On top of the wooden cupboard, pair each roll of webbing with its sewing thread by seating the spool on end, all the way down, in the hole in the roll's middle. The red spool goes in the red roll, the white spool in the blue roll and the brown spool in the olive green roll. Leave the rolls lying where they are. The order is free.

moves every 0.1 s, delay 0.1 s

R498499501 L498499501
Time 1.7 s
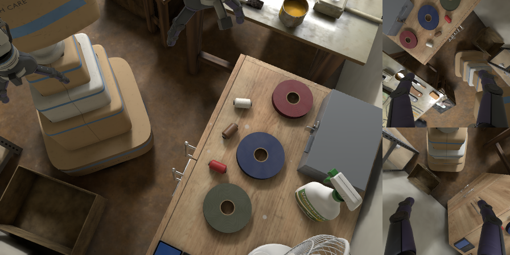C572 R408696337500600500594500535126t500426646i500574647e354615329 L509654351500600500406500465126t500575646i500426647e474597395

R498496501e503503496 L498496501e501498499
R499489501e505505490 L498488502e500490500
R499481501e507502488 L498480501e500482501
R498477501e507495491 L498476501e500479501
R498478501e505488496 L499478501e500479499
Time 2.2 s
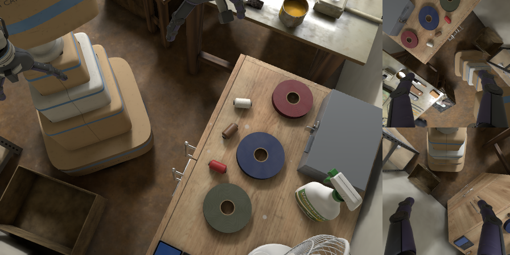C572 R408691337500600500594500535126t500426646i500574647e356615326 L509648351500600500406500465126t500575646i500426647e474593396

R499485501e503488500 L499484501e500486498
hold
hold
L498499501
hold
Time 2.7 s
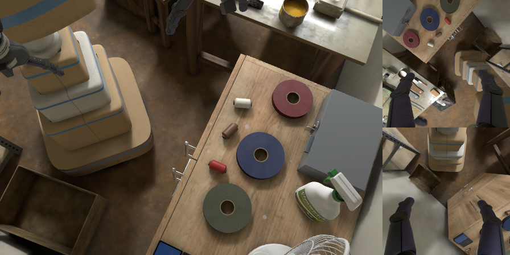C572 R408686337500600500594500535126t500426646i500574647e357611325 L510643351500600500406500465126t500575646i500426647e473586396

R498498501
L498499501
L500501500500499500500
L504507499499496501500
L510514497499493502500
L517521495498490502500
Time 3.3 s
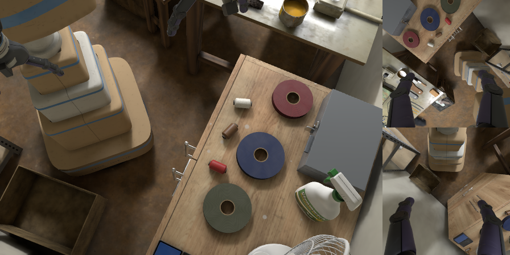C572 R408686337500600500594500535126t500426646i500574647e357611325 L511645351499600500407499463126t500575646i500426647e473587395

L525528495498486501500
L533535496497483500500
L541540499497481498500e518525474
L549544505497480495500e519530471
L557545511497479491500e518535471
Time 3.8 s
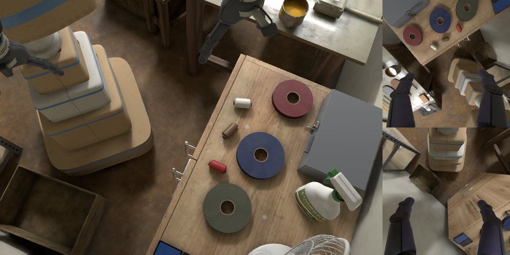C572 R408686337500600500594500535126t500426646i500574647e357611325 L526661348497600496420495440126t500575646i500426647e481595386

L565543518498480486500e517539472
L569536525500483481500e516542473
L572528531501487477500e515547474
L571518532503492474500e513551477
L568508530505498472500e511554480
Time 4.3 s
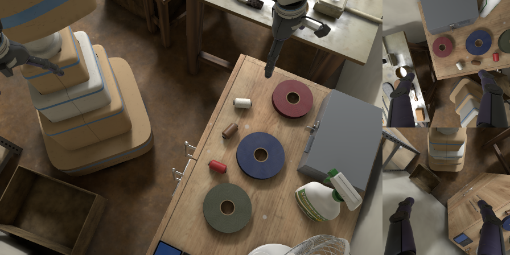C572 R408686337500600500594500535126t500426646i500574647e356611325 L562683359524597497445511417126t500575646i500426647e491615372

L562498523508505471500e509557483
L552491511510512472500e507557487
L539491497512518476500e506559492
Re502501501 L527494483514523480500e504559497
L513502472515526486500e500555500
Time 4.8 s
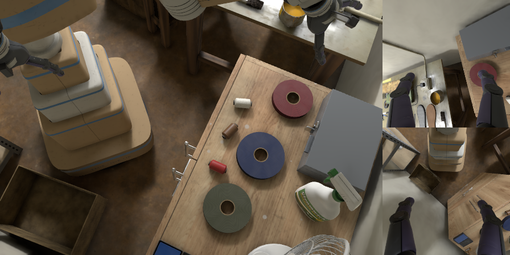C572 R408686337500600500594500535126t500426646i500574647e356611325 L593683369565575504449548429126t500575646i500426647e496644365

L501513465516528491500e499552504
L491524463516528495500e498549507
R498499501 L484533464516526499500e498545510
L478538469516524503500e498539512
L474541476515521505500e497534512
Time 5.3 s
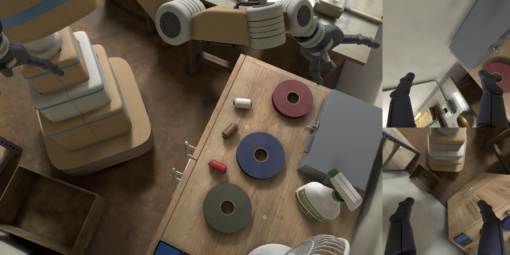C572 R408686337500600500594500535126t500426646i500574647e356611325 L595692351574567491433570476126t500575646i500426647e496669368

L475538483512517506500e497527511
L477532489510513506500e497520509
L482524494507510505500e498513506
L488514498504506503500e499508504
L493505500
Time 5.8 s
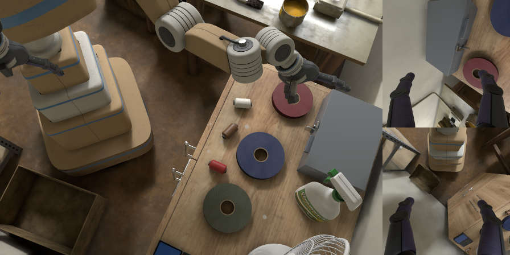C572 R408686337500600500594500535126t500426646i500574647e356611325 L584711341564576487425565511126t500575646i500426647e494683373

hold
hold
hold
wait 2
L497496502
hold
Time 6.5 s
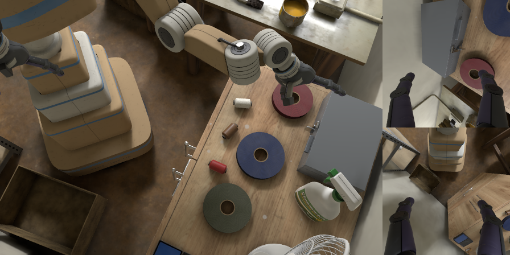C572 R408686337500600500594500535126t500426646i500574647e356611325 L582713341562577486424564514126t500575646i500426647e494684373

hold
L498497501
L498497501
hold
Le504503506
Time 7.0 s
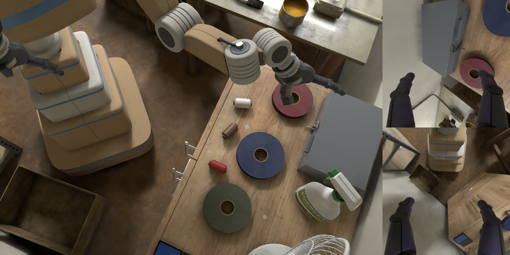C572 R408686337500600500594500535126t500426646i500574647e356611325 L582713341562577486424564514126t500575646i500426647e494684373

Le509509515
L499498502e512512521
Le511512522
Le510511522
Le508510520
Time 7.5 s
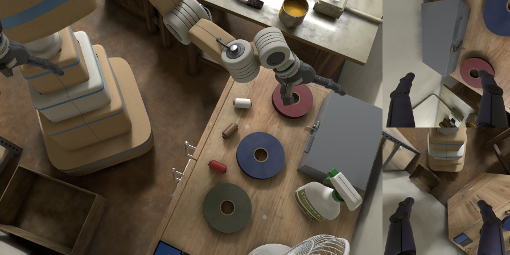C572 R408686337500600500594500535126t500426646i500574647e356611325 L582713341562577487424564514126t500575646i500426647e498688382

L498498501e506508518
Le505507516
Lt500499500i500501500e504506514
L494498499500502500500t500488500i500512500
L488499496e499505506
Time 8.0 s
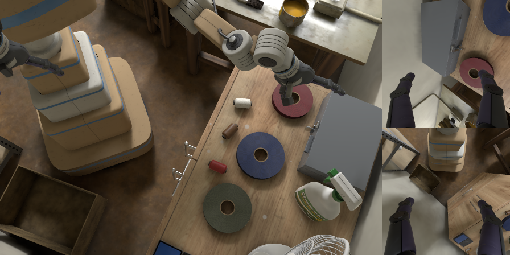C572 R408686337500600500594500535126t500426646i500574647e356611325 L582713341562577487424564514126t500574646i500427647e502693392

L479501492502505500500t500489500i500511500
L471502489505509499500t500493499i500510499
L467502487508513498500t500494500i500511500
L467503487511516498500t500495500i500511500
L466503486512517498500t500494500i500512500
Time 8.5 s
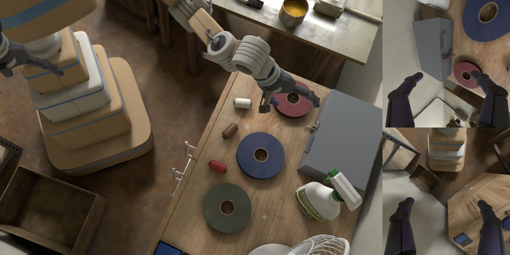C572 R408686337500600500594500535126t500426646i500574647e356611325 L569714335562577485429563532095t500558646i500446647e501696396

L467503487511517498500t500493500i500512500
L466503487511517498500t500492500i500512500
L467503487510516498500t500492500i500505500
L467504487511516498500t500492500i500505500
L466504486511517498500t500492500i500504500
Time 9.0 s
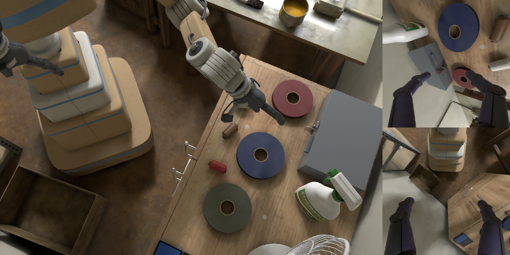C572 R408686337500600500594500535126t500426646i500574647e356611325 L552717328560578483446556563071t500547646i500460647e499699397

L466504487511517497500t500492500
L466504487510517497500t500501500i500503500
L467506487510517497500t500494499i500513498
L467506486511518497500t500499500i500501500
L467507487512518497500t500491499i500510498
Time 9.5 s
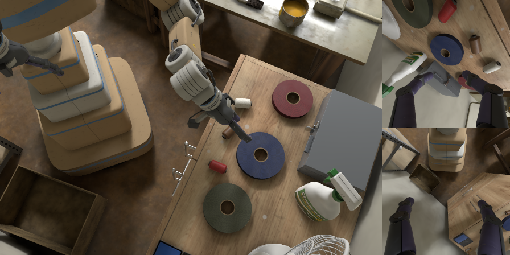C572 R408686337500600500594500535126t500426646i500574647e357611325 L535721320559578480473543586054t500539646i500468646e496701394

L467508487512519497500t500499501i500494501
L468509486512520496500t500499500
L470510487512521496500
L474512488512521496500i500497500
L477513489512521496500
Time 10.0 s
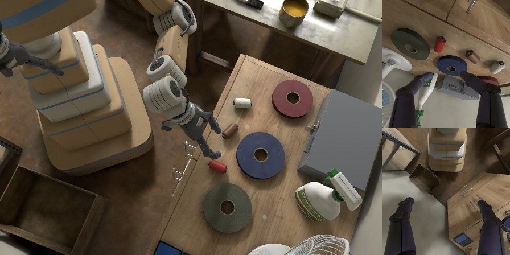C572 R408686337500600500594500535126t500426646i500574647e357611325 L519726312556579477509522597055t500536646i500464647e491702390

L481515491512520495500
L484518491512520495500
L490518493509516496500
L495516496504509498500
L498511498
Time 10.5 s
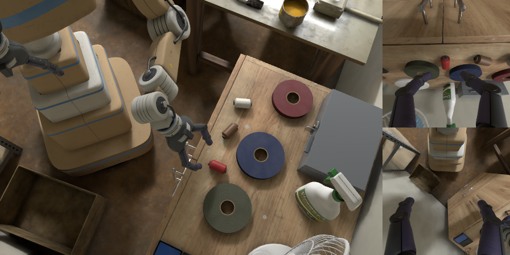C572 R408686337500600500594500535126t500426646i500574647e357611325 L511736307555580474542501591056t500536646i500464647e487704388

L500503500500501500500
hold
L499498501
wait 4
L499499500
hold
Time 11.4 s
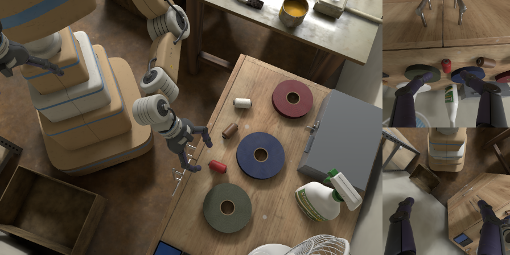C572 R408686337500600500594500535126t500426646i500574647e357611325 L511738307554580474543500590056t500536646i500464647e487705388

hold
L500499500t500499500i500501500
L506505498t500495500i500505500
L513513494500499500500
L516520493t500495500i500505500
L514523493500499500500t500494499i500509498
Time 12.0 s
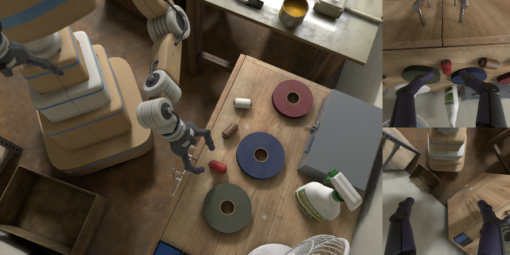C572 R408686337500600500594500535126t500426646i500574647e357611325 L514742305554580474543500590049t500533646i500467647e487704387

L510518496t500499500i500501500
L505510498i500500501
L501504500i500498501
Li500499500
L499499501
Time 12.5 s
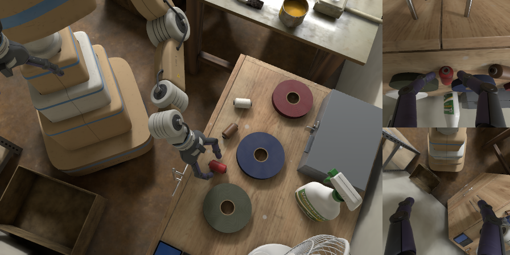C572 R408686337500600500594500535126t500426646i500574647e357611325 L519750303554580475542500591044t500530646i500470647e487703386

hold
Lt500495500i500505500
hold
hold
Lt500495500i500505500
Lt500495500i500505500
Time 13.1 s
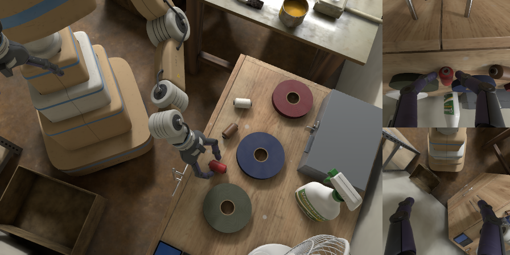C572 R408686337500600500594500535126t500426646i500574647e357611325 L519751303554580475542500591035t500526646i500475646e487703386

hold
Lt500495500i500505500
Lt500497499i500504499
Lt500494498i500510497
Lt500490496i500516494
L499497501i500516494
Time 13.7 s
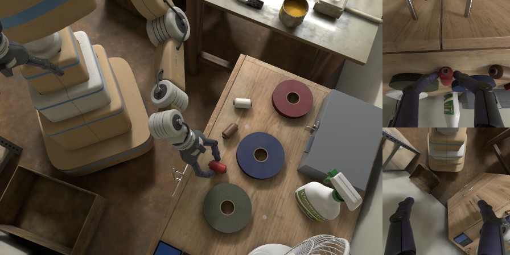C572 R408686337500600500594500535126t500426646i500574647e357611325 L519751303554580475542500591026t500521646i500478647e487703386

L500487502t500489496i500517494
L502476504499499500500
L510465510493494503500
L517461516487488506500
L521465520481482509500
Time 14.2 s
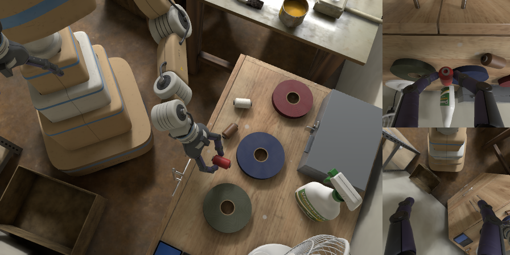C572 R408686337500600500594500535126t500426646i500574647e357611325 L523740305553580472537508593025t500521646i500479646e488703388

L523472521477478512500
L525479522476477513500
L527482524476477514500
L529485526477477515500
L531487528477477516500
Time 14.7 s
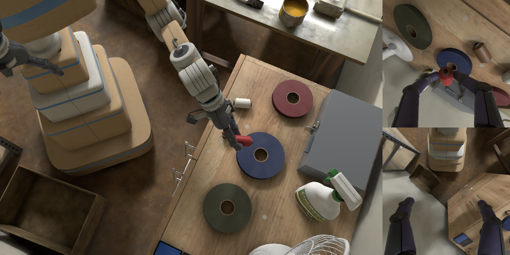C572 R408686337500600500594500535126t500426646i500574647e357611325 L536728317548578459493550586025t500521646i500479646e484711397

L532489529478478517500
L533491530478478518500
L533493529479478519500
L534496529479478520500
L533498529480478521500
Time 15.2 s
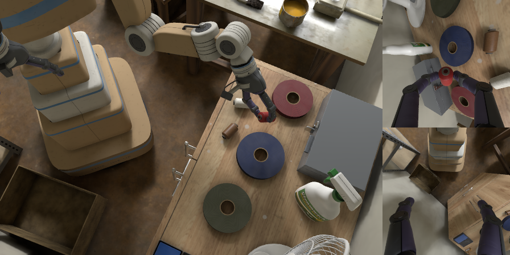C572 R408686337500600500594500535126t500426646i500574647e357611325 L554724332541573446444568548025t500521646i500479646e471711386

L532499528481479522500
L530501526481480522500
L529502526481480523500
L525504523483481524500
L524506522483481526500
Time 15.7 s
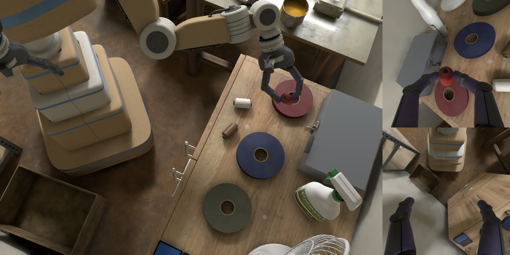C572 R408686337500600500594500535126t500426646i500574647e357611325 L570726347535566434411545499025t500521646i500479646e481698375

L522509521483482527500
L519512518485484525500
L515515514490488518500
L509515510495494509500
L503509505498497503500
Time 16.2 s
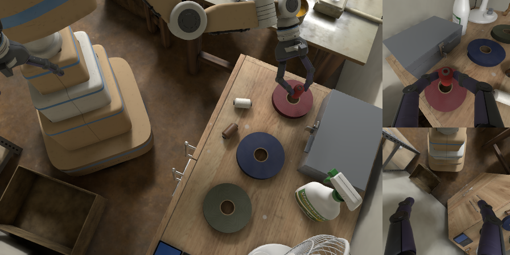C572 R408686337500600500594500535126t500426646i500574647e356611325 L580734355527560425406501467025t500521646i500479646e498689382

hold
hold
hold
L499502501
L499506501
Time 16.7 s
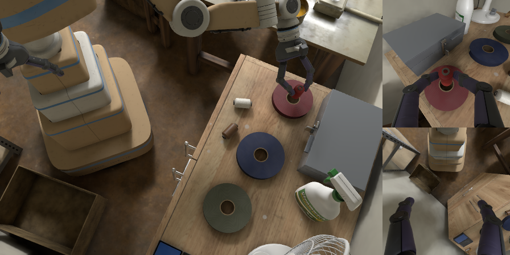C572 R408686337500600500594500535126t500426646i500574647e356611325 L581736356528560425406500465025t500521646i500479646e500689384

L499508501
L499509501500500499500
L498511501
L498511501
L499509501
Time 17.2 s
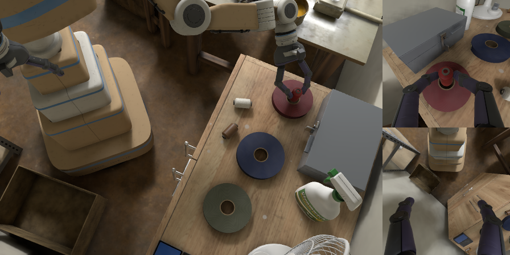C572 R408686337500600500594500535126t500426646i500574647e356611325 L581742356528560425406500465025t500521646i500479646e500690385

L499507501
L498505501
L498503501
hold
hold
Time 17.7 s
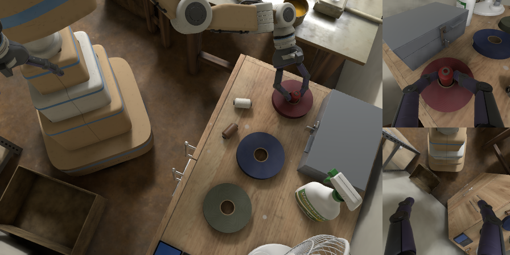C572 R408686337500600500594500535126t500426646i500574647e356611325 L581745356528560425406501465025t500521646i500479646e501690387

hold
Lt500494499i500508498
L498498500t500500501i500501500
L498497500t500502500i500498500
Lt500504499i500496500
L499497500t500511499i500489500
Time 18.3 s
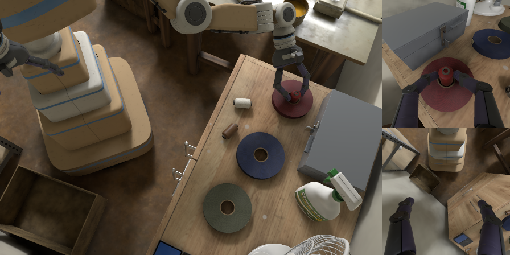C572 R408686337500600500594500535126t500426646i500574647e356611325 L581745356528560425406500465029t500523646i500477646e501690387

L498494501t500515500i500485500
L496485504t500511500i500489500
L492475506500501499500
L483465508504504494500t500501500
L473461507509507487500
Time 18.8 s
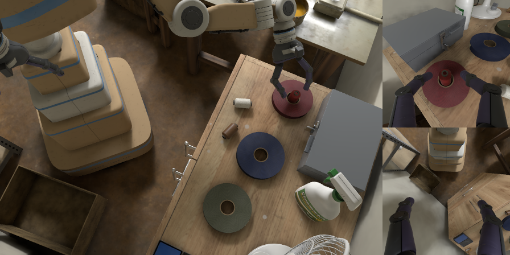C572 R408686337500600500594500535126t500426646i500574647e356611325 L579738358529560425406502466056t500537646i500464646e499690384

L469468504514511480500
L470478500518514476500
L471485499521516475500
L470489498522517475500
L469493497523518477500
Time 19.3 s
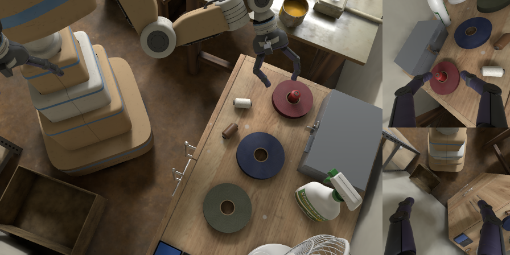C572 R408686337500600500594500535126t500426646i500574647e357611325 L564726359538569439411545495056t500537646i500464646e481700377

L469495497523518478500
L468498496524519479500
L467500495525520480500
L468502495525520482500
L470504495526521484500
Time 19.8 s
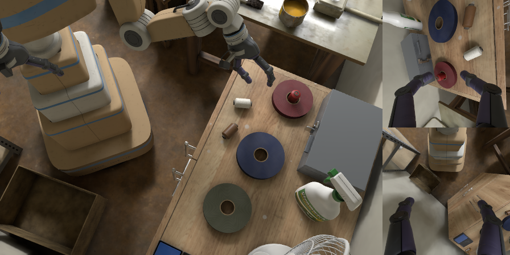C572 R408686337500600500594500535126t500426646i500574647e357611325 L548725357549577458439564547056t500537646i500464646e466717393

L471507494527521485500
L473509494527521487500
L475510494528522489500
L478512494529522490500
L482513496529521492500
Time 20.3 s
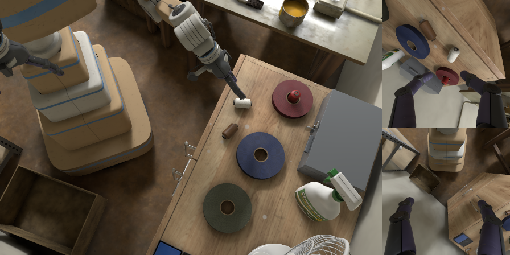C572 R408686337500600500594500535126t500426646i500574647e357611325 L535730354556580479480538590056t500537646i500464646e477719418

L486514497528520493500
L491515497522516496500
L495515498515510498500
L498508500507505499500
L499502501
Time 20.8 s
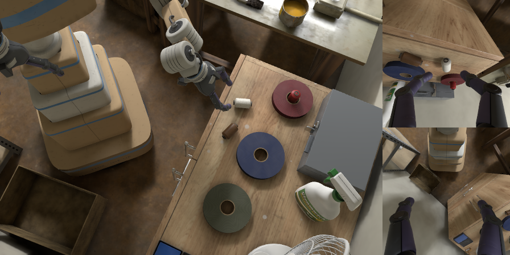C572 R408686337500600500594500535126t500426646i500574647e357611325 L530738352560580495508500600056t500537646i500464646e486715417

hold
hold
L505503500t500495500i500505500
L511509499
L514513499
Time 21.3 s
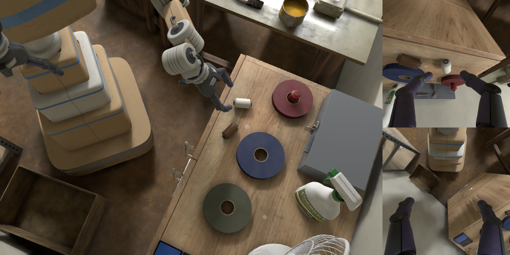C572 R408686337500600500594500535126t500426646i500574647e357611325 L532740352560580495509500600053t500535646i500466646e486714418

L513515499
L512517499t500495499i500508499
L510517499t500498500i500504500
L506512500t500494499i500509498
L503507500t500501501i500498501
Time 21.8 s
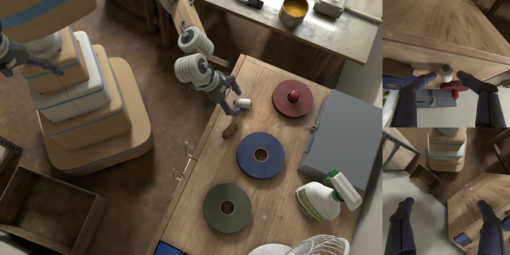C572 R408686337500600500594500535126t500426646i500574647e357611325 L538749351560580495509500600040t500529645i500473646e491711419

L501503501
Li500495501
hold
hold
Lt500495500i500505500
L498498500i500505500
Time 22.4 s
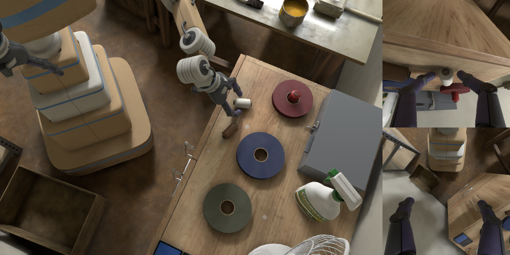C572 R408686337500600500594500535126t500426646i500574647e356611325 L539751351560580495509500600043t500530646i500470647e492711420

Lt500494500i500505500
Lt500494500i500505500
Lt500494500i500505500
Lt500494500i500505500
Lt500498499i500502499
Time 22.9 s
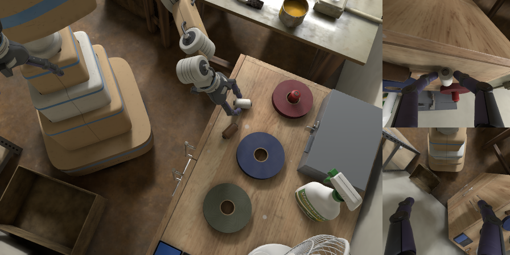C572 R408686337500600500594500535126t500426646i500574647e356611325 L539751351560580495509500600029t500522646i500477647e492711420

Lt500495498i500508498
Lt500491496i500514495
Lt500489496i500517494
L499496500
L499486499t500489496i500517494
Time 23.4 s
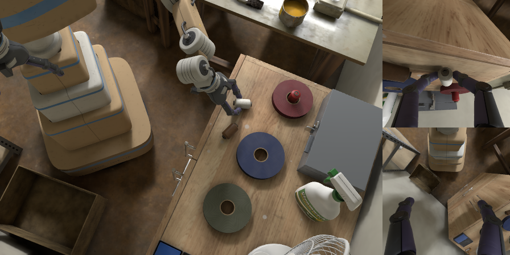C572 R408686337500600500594500535126t500426646i500574647e357611325 L539751351560580495509500600025t500520646i500478646e492711420

L499475498501501500500
L501466494506509499500t500491497i500514496
L503462490511519497500t500490497i500516495
L503468489515526495500t500489497
L503476489518530494500
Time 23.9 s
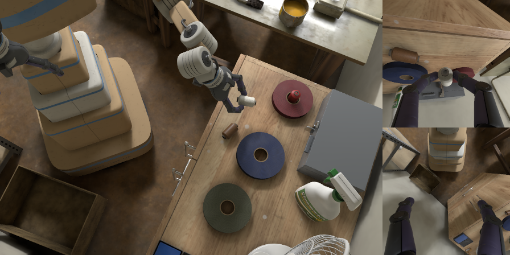C572 R408686337500600500594500535126t500426646i500574647e356611325 L540736348560579492527489596025t500520646i500478646e489712414

L503482489519532494500t500489496
L503484488519532494500
L503486487519531492500
L503487487519531491500
L504488487519531491500
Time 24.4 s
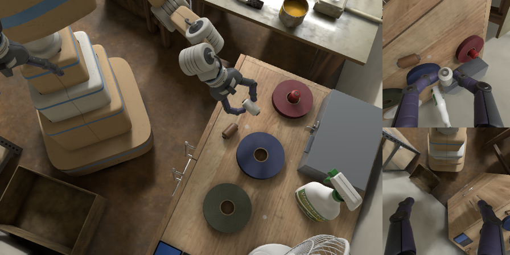C572 R408686337500600500594500535126t500426646i500574647e357611325 L543728341562576484570455556025t500520646i500478646e488711406

L504490486519531491500
L504492485518530491500
L504493485519530490500
L504493485519530489500
L504494485518529488500
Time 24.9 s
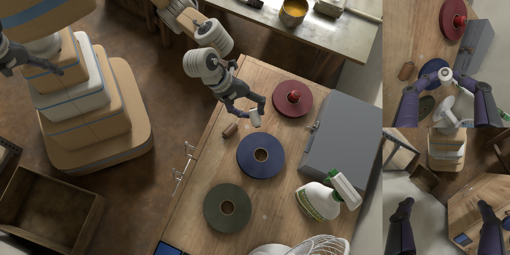C572 R408686337500600500594500535126t500426646i500574647e357611325 L546725333563573475574433493025t500520646i500478646e492707401

L504495484519529488500
L504497485519529488500
L504498485519529487500
L503500487519528486500
L504501487519528486500
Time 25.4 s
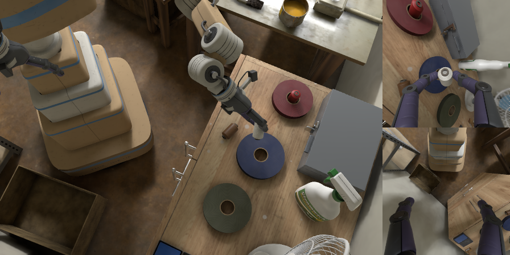C572 R408686337500600500594500535126t500426646i500574647e356611325 L549724324564569467539433436025t500519646i500478646e505695402

L504502487519529485500
L503502488519528485500
L502503488519528484500
L502504489518527483500
L502505490518527483500
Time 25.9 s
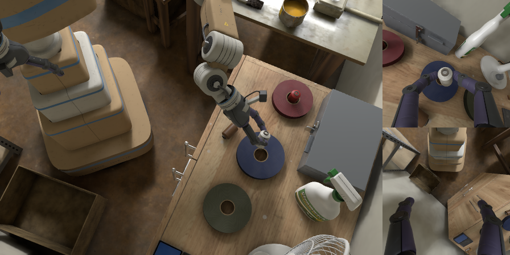C572 R408686337500600500594500535126t500426646i500574647e356611325 L551727316564565459483460410025t500519646i500478646e514681404

L502508490519527482500
L502510490517525482500
L500513492512518487500
L499514495507511492500
L499508497t500492497i500515495
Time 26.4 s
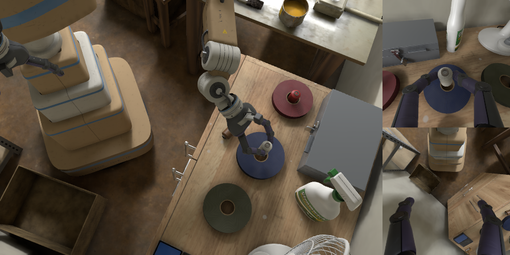C572 R408686337500600500594500535126t500426646i500574647e356611325 L553734311564561452441498419025t500520646i500478646e516676403

L498502499t500495498i500510497
Lt500496499i500508498
hold
hold
hold
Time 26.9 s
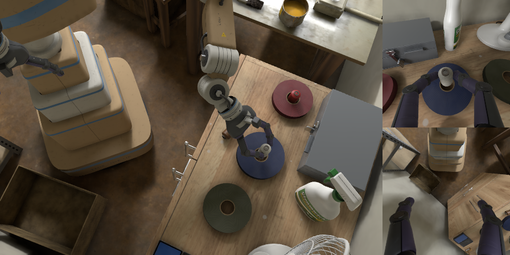C572 R408686337500600500594500535126t500426646i500574647e356611325 L553735311563560451439500421026t500521646i500478646e516677402

L499501500501500500500e499497494
L498505500502500500500e498497491
L498508500e498499492
L499509501e498500494
L499510501e497502494
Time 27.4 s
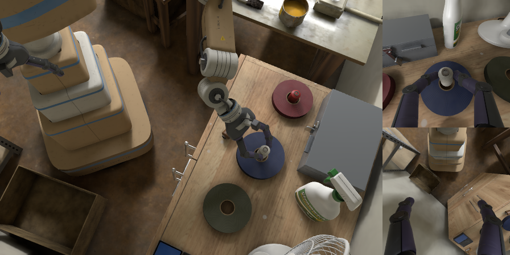C572 R408686337500600500594500535126t500426646i500574647e356611325 L553739311563561452439501421026t500521646i500478646e515676400

L498511500e496503494
L498510501e497502494
L499507501e498500495
L499504501
L498503501
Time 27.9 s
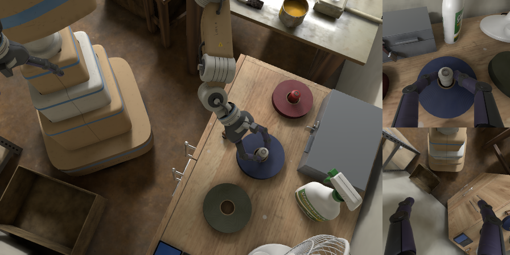C572 R408686337500600500594500535126t500426646i500574647e356611325 L553745310563561452439501421026t500521646i500478646e514676398

L498501501
hold
Lt500493498i500509497
Lt500492498i500511497
Lt500494498i500509498
Lt500498499i500503499
L499498501t500502500i500499500
Lt500504500i500497500
L499497501t500505500i500495500
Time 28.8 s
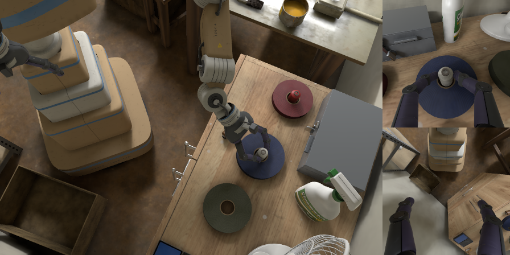C572 R408686337500600500594500535126t500426646i500574647e357611325 L553745310563561452439501421027t500522646i500478646e514677398

Lt500516500i500485500
L498494501t500513500i500488500
L495485504t500509500
L493475507500500501500i500497500
L490464513498497506500
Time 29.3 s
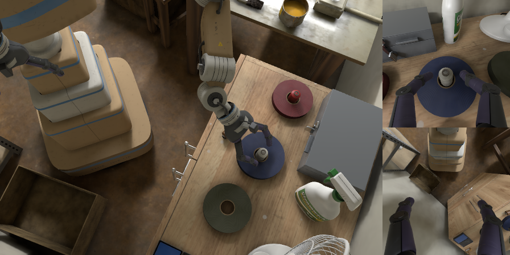C572 R408686337500600500594500535126t500426646i500574647e356611325 L553743311563561452439501421055t500536646i500465646e515676399

L488459518495494513500
L490465520493491521500
L493476518492488527500
L494484517493485529500
L494489517495484529500
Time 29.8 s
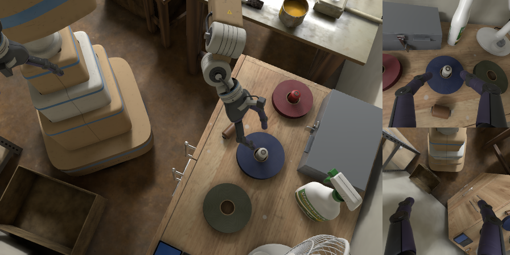C572 R408686337500600500594500535126t500426646i500574647e356611325 L548727319550572452452477415056t500537646i500464646e520668408

L494493518496483529500
L495495518497482529500
L495498517499481529500
L495501517501481528500
L495505515502481527500
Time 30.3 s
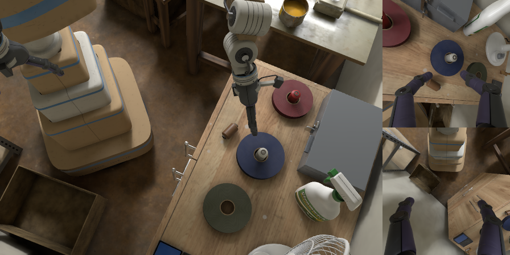C572 R408686337500600500594500535126t500426646i500574647e356611325 L545725328523587457498456410056t500537646i500464646e521665411

L495507514503480527500e499492488
L496509513505480526500e499486481
L497509512507481524500e496486473
L497508508507485518500e493490470
L497506505506489513500e490492470
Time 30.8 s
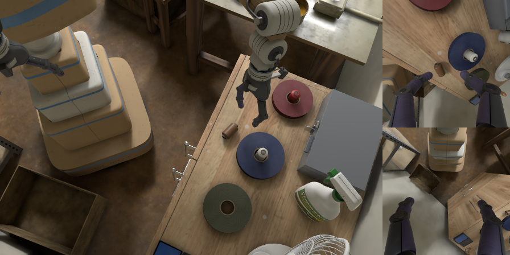C572 R408686337500600500594500535126t500426646i500574647e356611325 L542730335492594466549474417056t500537646i500464646e520660404

L497506505505491510500e489495467
L495508505505491511500e480495456
L497509503505491509500e477496456
L500509501504491507500
L498509503504494505500
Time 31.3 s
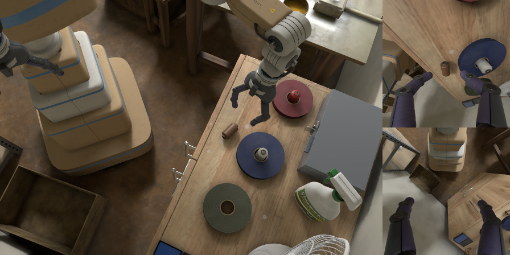C572 R408686337500600500594500535126t500426646i500574647e356611325 L541735337477593471567494426056t500537646i500464646e513657386

L496506505503497503500
hold
L497499503
hold
hold
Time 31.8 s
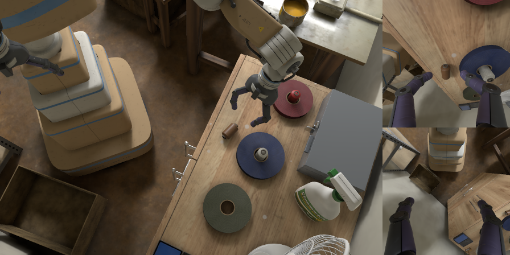C572 R408686337500600500594500535126t500426646i500574647e356611325 L541738337474593473571500430056t500537646i500464646e511658382

L492503498t500495500i500505500
L487508494
L485512492t500495500i500505500
L485515491t500497499i500504499
L486517493t500493498i500509498e491514491
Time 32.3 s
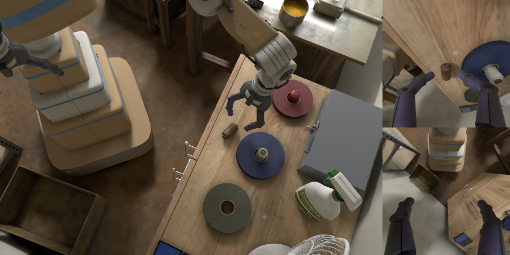C572 R408686337500600500594500535126t500426646i500574647e356611325 L538743334474593474571500430047t500532646i500469647e510660381

L488517494t500497500i500503500
L491513496t500501501i500499501
L494508499t500503501
hold
L497499502
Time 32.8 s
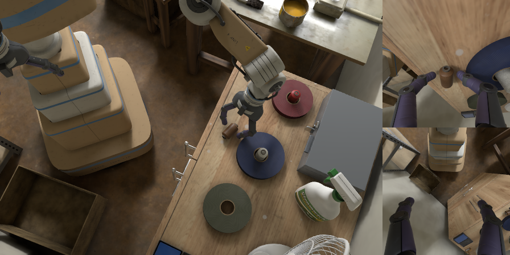C572 R408686337500600500594500535126t500426646i500574647e356611325 L534751331474593474571501430043t500530646i500471647e507666378

hold
hold
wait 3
L496497503
L495497503
hold
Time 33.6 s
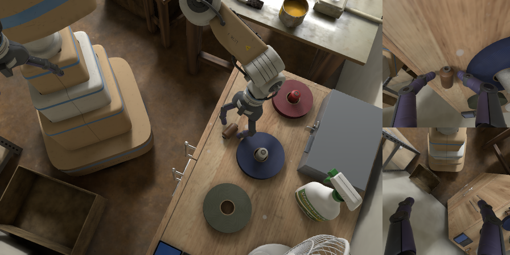C572 R408686337500600500594500535126t500426646i500574647e356611325 L534751331474593474571500430043t500530646i500470647e507666378

hold
hold
hold
Le504498505
Le508496509
L498497502t500495500i500505500
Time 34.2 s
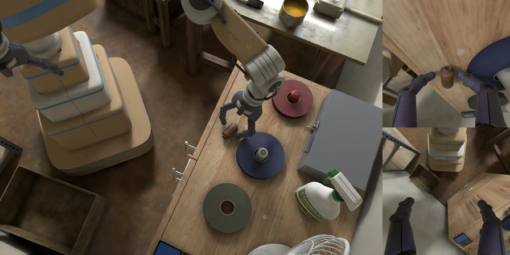C572 R408686337500600500594500535126t500426646i500574647e356611325 L534751331474593474571500430043t500530646i500470647e507666379

L499498502
L499498501t500495500i500505500
Lt500495500i500505500
L497497502t500495500i500505500
Lt500495500i500505500
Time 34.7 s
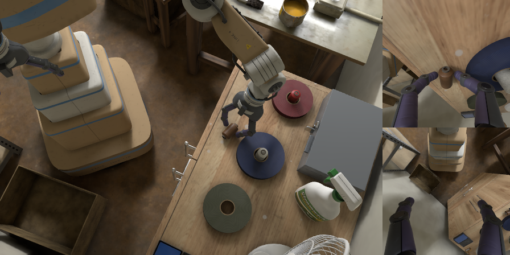C572 R408686337500600500594500535126t500426646i500574647e356611325 L534751330474593474571500430031t500524646i500476647e508665380

Lt500498500i500502500
Lt500496499i500506498
Lt500492497i500512496
Lt500489496i500517494
hold
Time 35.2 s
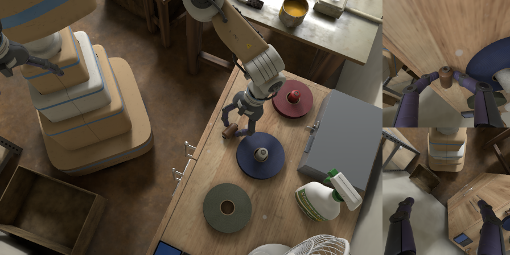C572 R408686337500600500594500535126t500426646i500574647e356611325 L534750330474593474571500430026t500521646i500479646e508665380

Lt500489496i500517494
L497494502
L497483501
L496472497498502498500e512483511
L494462490494507494500e520477526
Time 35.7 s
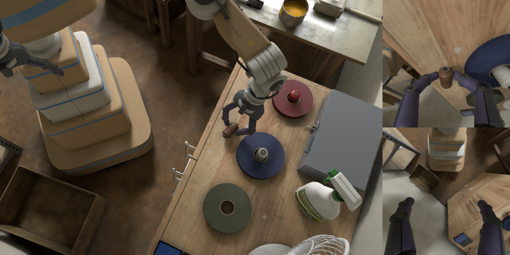C572 R408686337500600500594500535126t500426646i500574647e356611325 L534747330474593473571500430025t500521646i500479646e509663380

L493460485490513489500
L493466482487517484500
L493474479485518481500
L493479477485519479500
L493484476487518479500
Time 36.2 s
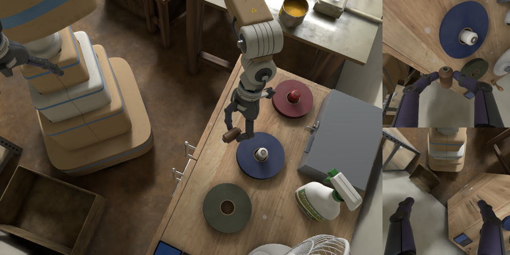C572 R408686337500600500594500535126t500426646i500574647e356611325 L533730320490591459547468417025t500521646i500479646e519655397

L493486474488518477500
L492488472489518476500
L493491472491517475500
L493493471492517474500
L493495471493516474500
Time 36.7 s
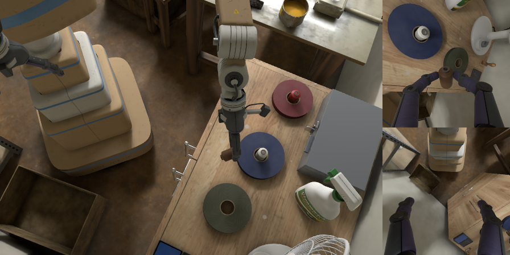C572 R408686337500600500594500535126t500426646i500574647e356611325 L531725305512581443498443418025t500521646i500479646e519654399

L493497471494515473500
L494500472495513472500
L493502472496513471500
L494504474497512471500
L494506476498511470500
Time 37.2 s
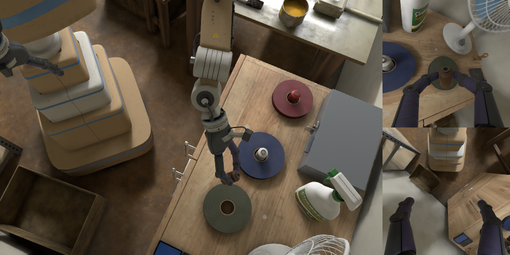C572 R408686337500600500594500535126t500426646i500574647e356611325 L529724289533565431449451429025t500521646i500479646e516657390

L495508477500509470500
L495510478501508469500
L495513480501507468500
L495516484502506472500
L496517488501504481500
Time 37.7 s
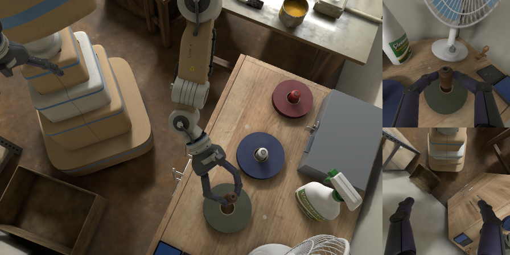C572 R408686337500600500594500535126t500426646i500574647e357611325 L528730277551544426422489439025t500521646i500479646e506664377

L497516493500502490500
L498509498500501496500
hold
hold
L499498501
hold
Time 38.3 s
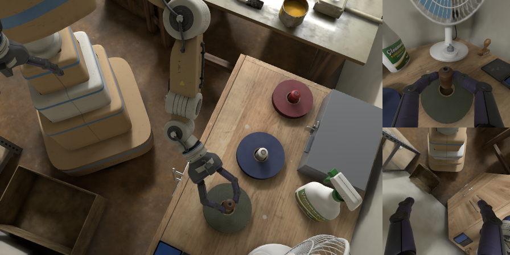C572 R408686337500600500594500535126t500426646i500574647e357611325 L527735274554538425419500441025t500521646i500479646e499670371

hold
L500498500
hold
hold
L499502501
L499506501
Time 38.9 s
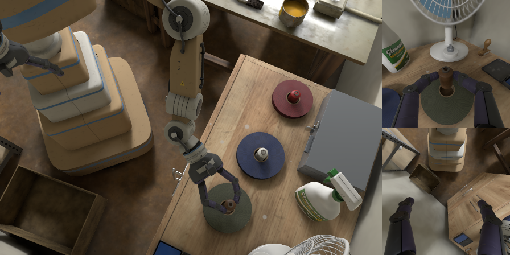C572 R408686337500600500594500535126t500426646i500574647e357611325 L528736273554538425419500441025t500521646i500479646e499670371

L499509501
L498510501
L498511502
L498511501
L499509501
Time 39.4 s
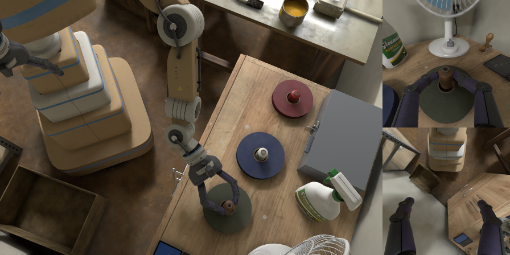C572 R408686337500600500594500535126t500426646i500574647e357611325 L528742273554538425419500441025t500521646i500479646e496675370

L499506501
L499504502
L499503502
hold
L498499501
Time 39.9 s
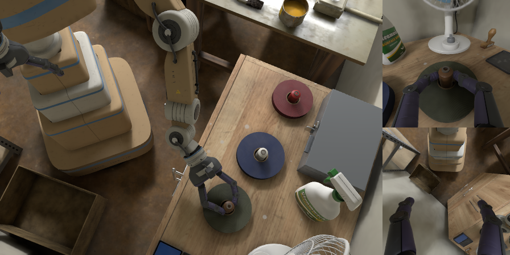C572 R408686337500600500594500535126t500426646i500574647e357611325 L528746273555538425419500441025t500521646i500479646e493679369

hold
L498499501500500501500
hold
Lt500492497i500512496
L498498501t500497499i500504499
Lt500501500i500499500
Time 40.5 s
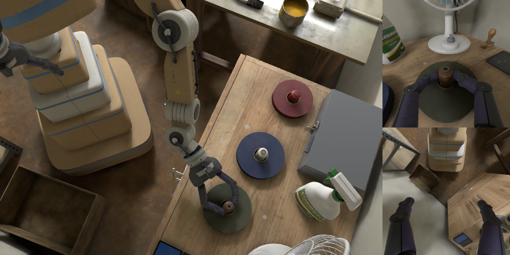C572 R408686337500600500594500535126t500426646i500574647e357611325 L528746273554538425419499441025t500521646i500479646e492679369

L499497502t500503500i500497500
Lt500505500i500495500
L499496501t500518500i500483500
L498494501t500520500i500481500
L497487503
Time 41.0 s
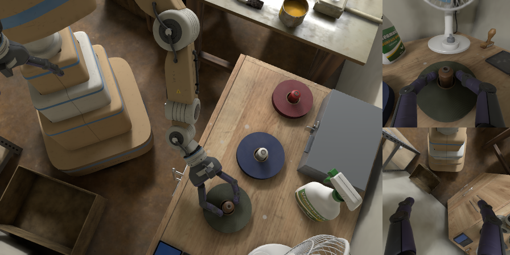C572 R408686337500600500594500535126t500426646i500574647e357611325 L528746273554538425419499441047t500532646i500469647e493678369

L495479507
L492470512
L488464516
L485462520
L484464521
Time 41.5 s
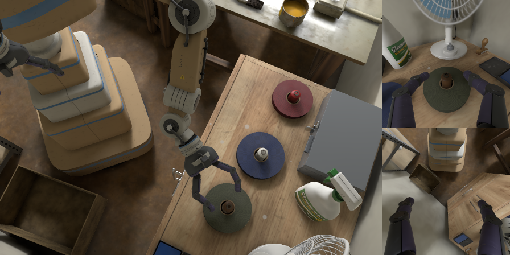C572 R408686337500600500594500535126t500426646i500574647e357611325 L524733279554538425419499441070t500544646i500457646e502668373

L486470519
L489476515
L493484510
L496490505
L497495502
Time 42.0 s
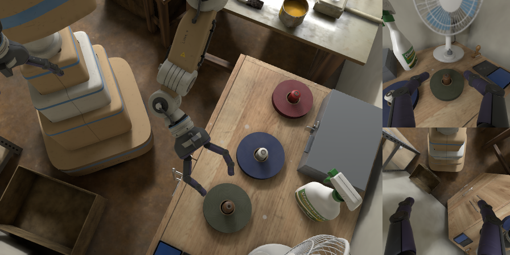C572 R408686337500600500594500535126t500426646i500574647e357611325 L518721286554538425419499441070t500544646i500457646e510659380

hold
hold
hold
hold
hold
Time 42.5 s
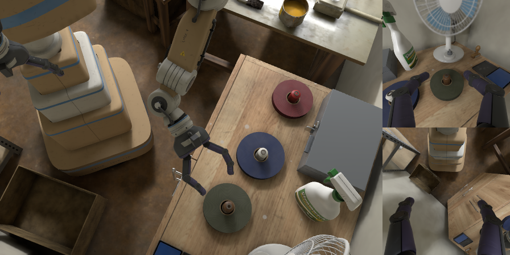C572 R408686337500600500594500535126t500426646i500574647e357611325 L518720286554538425419499441070t500544646i500457646e510658381

hold
hold
hold
hold
hold
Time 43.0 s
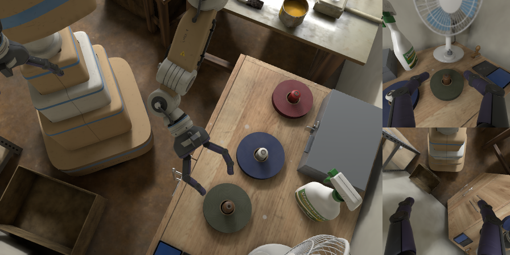C572 R408686337500600500594500535126t500426646i500574647e357611325 L518720286554538425419499441070t500544646i500457646e510658381

done
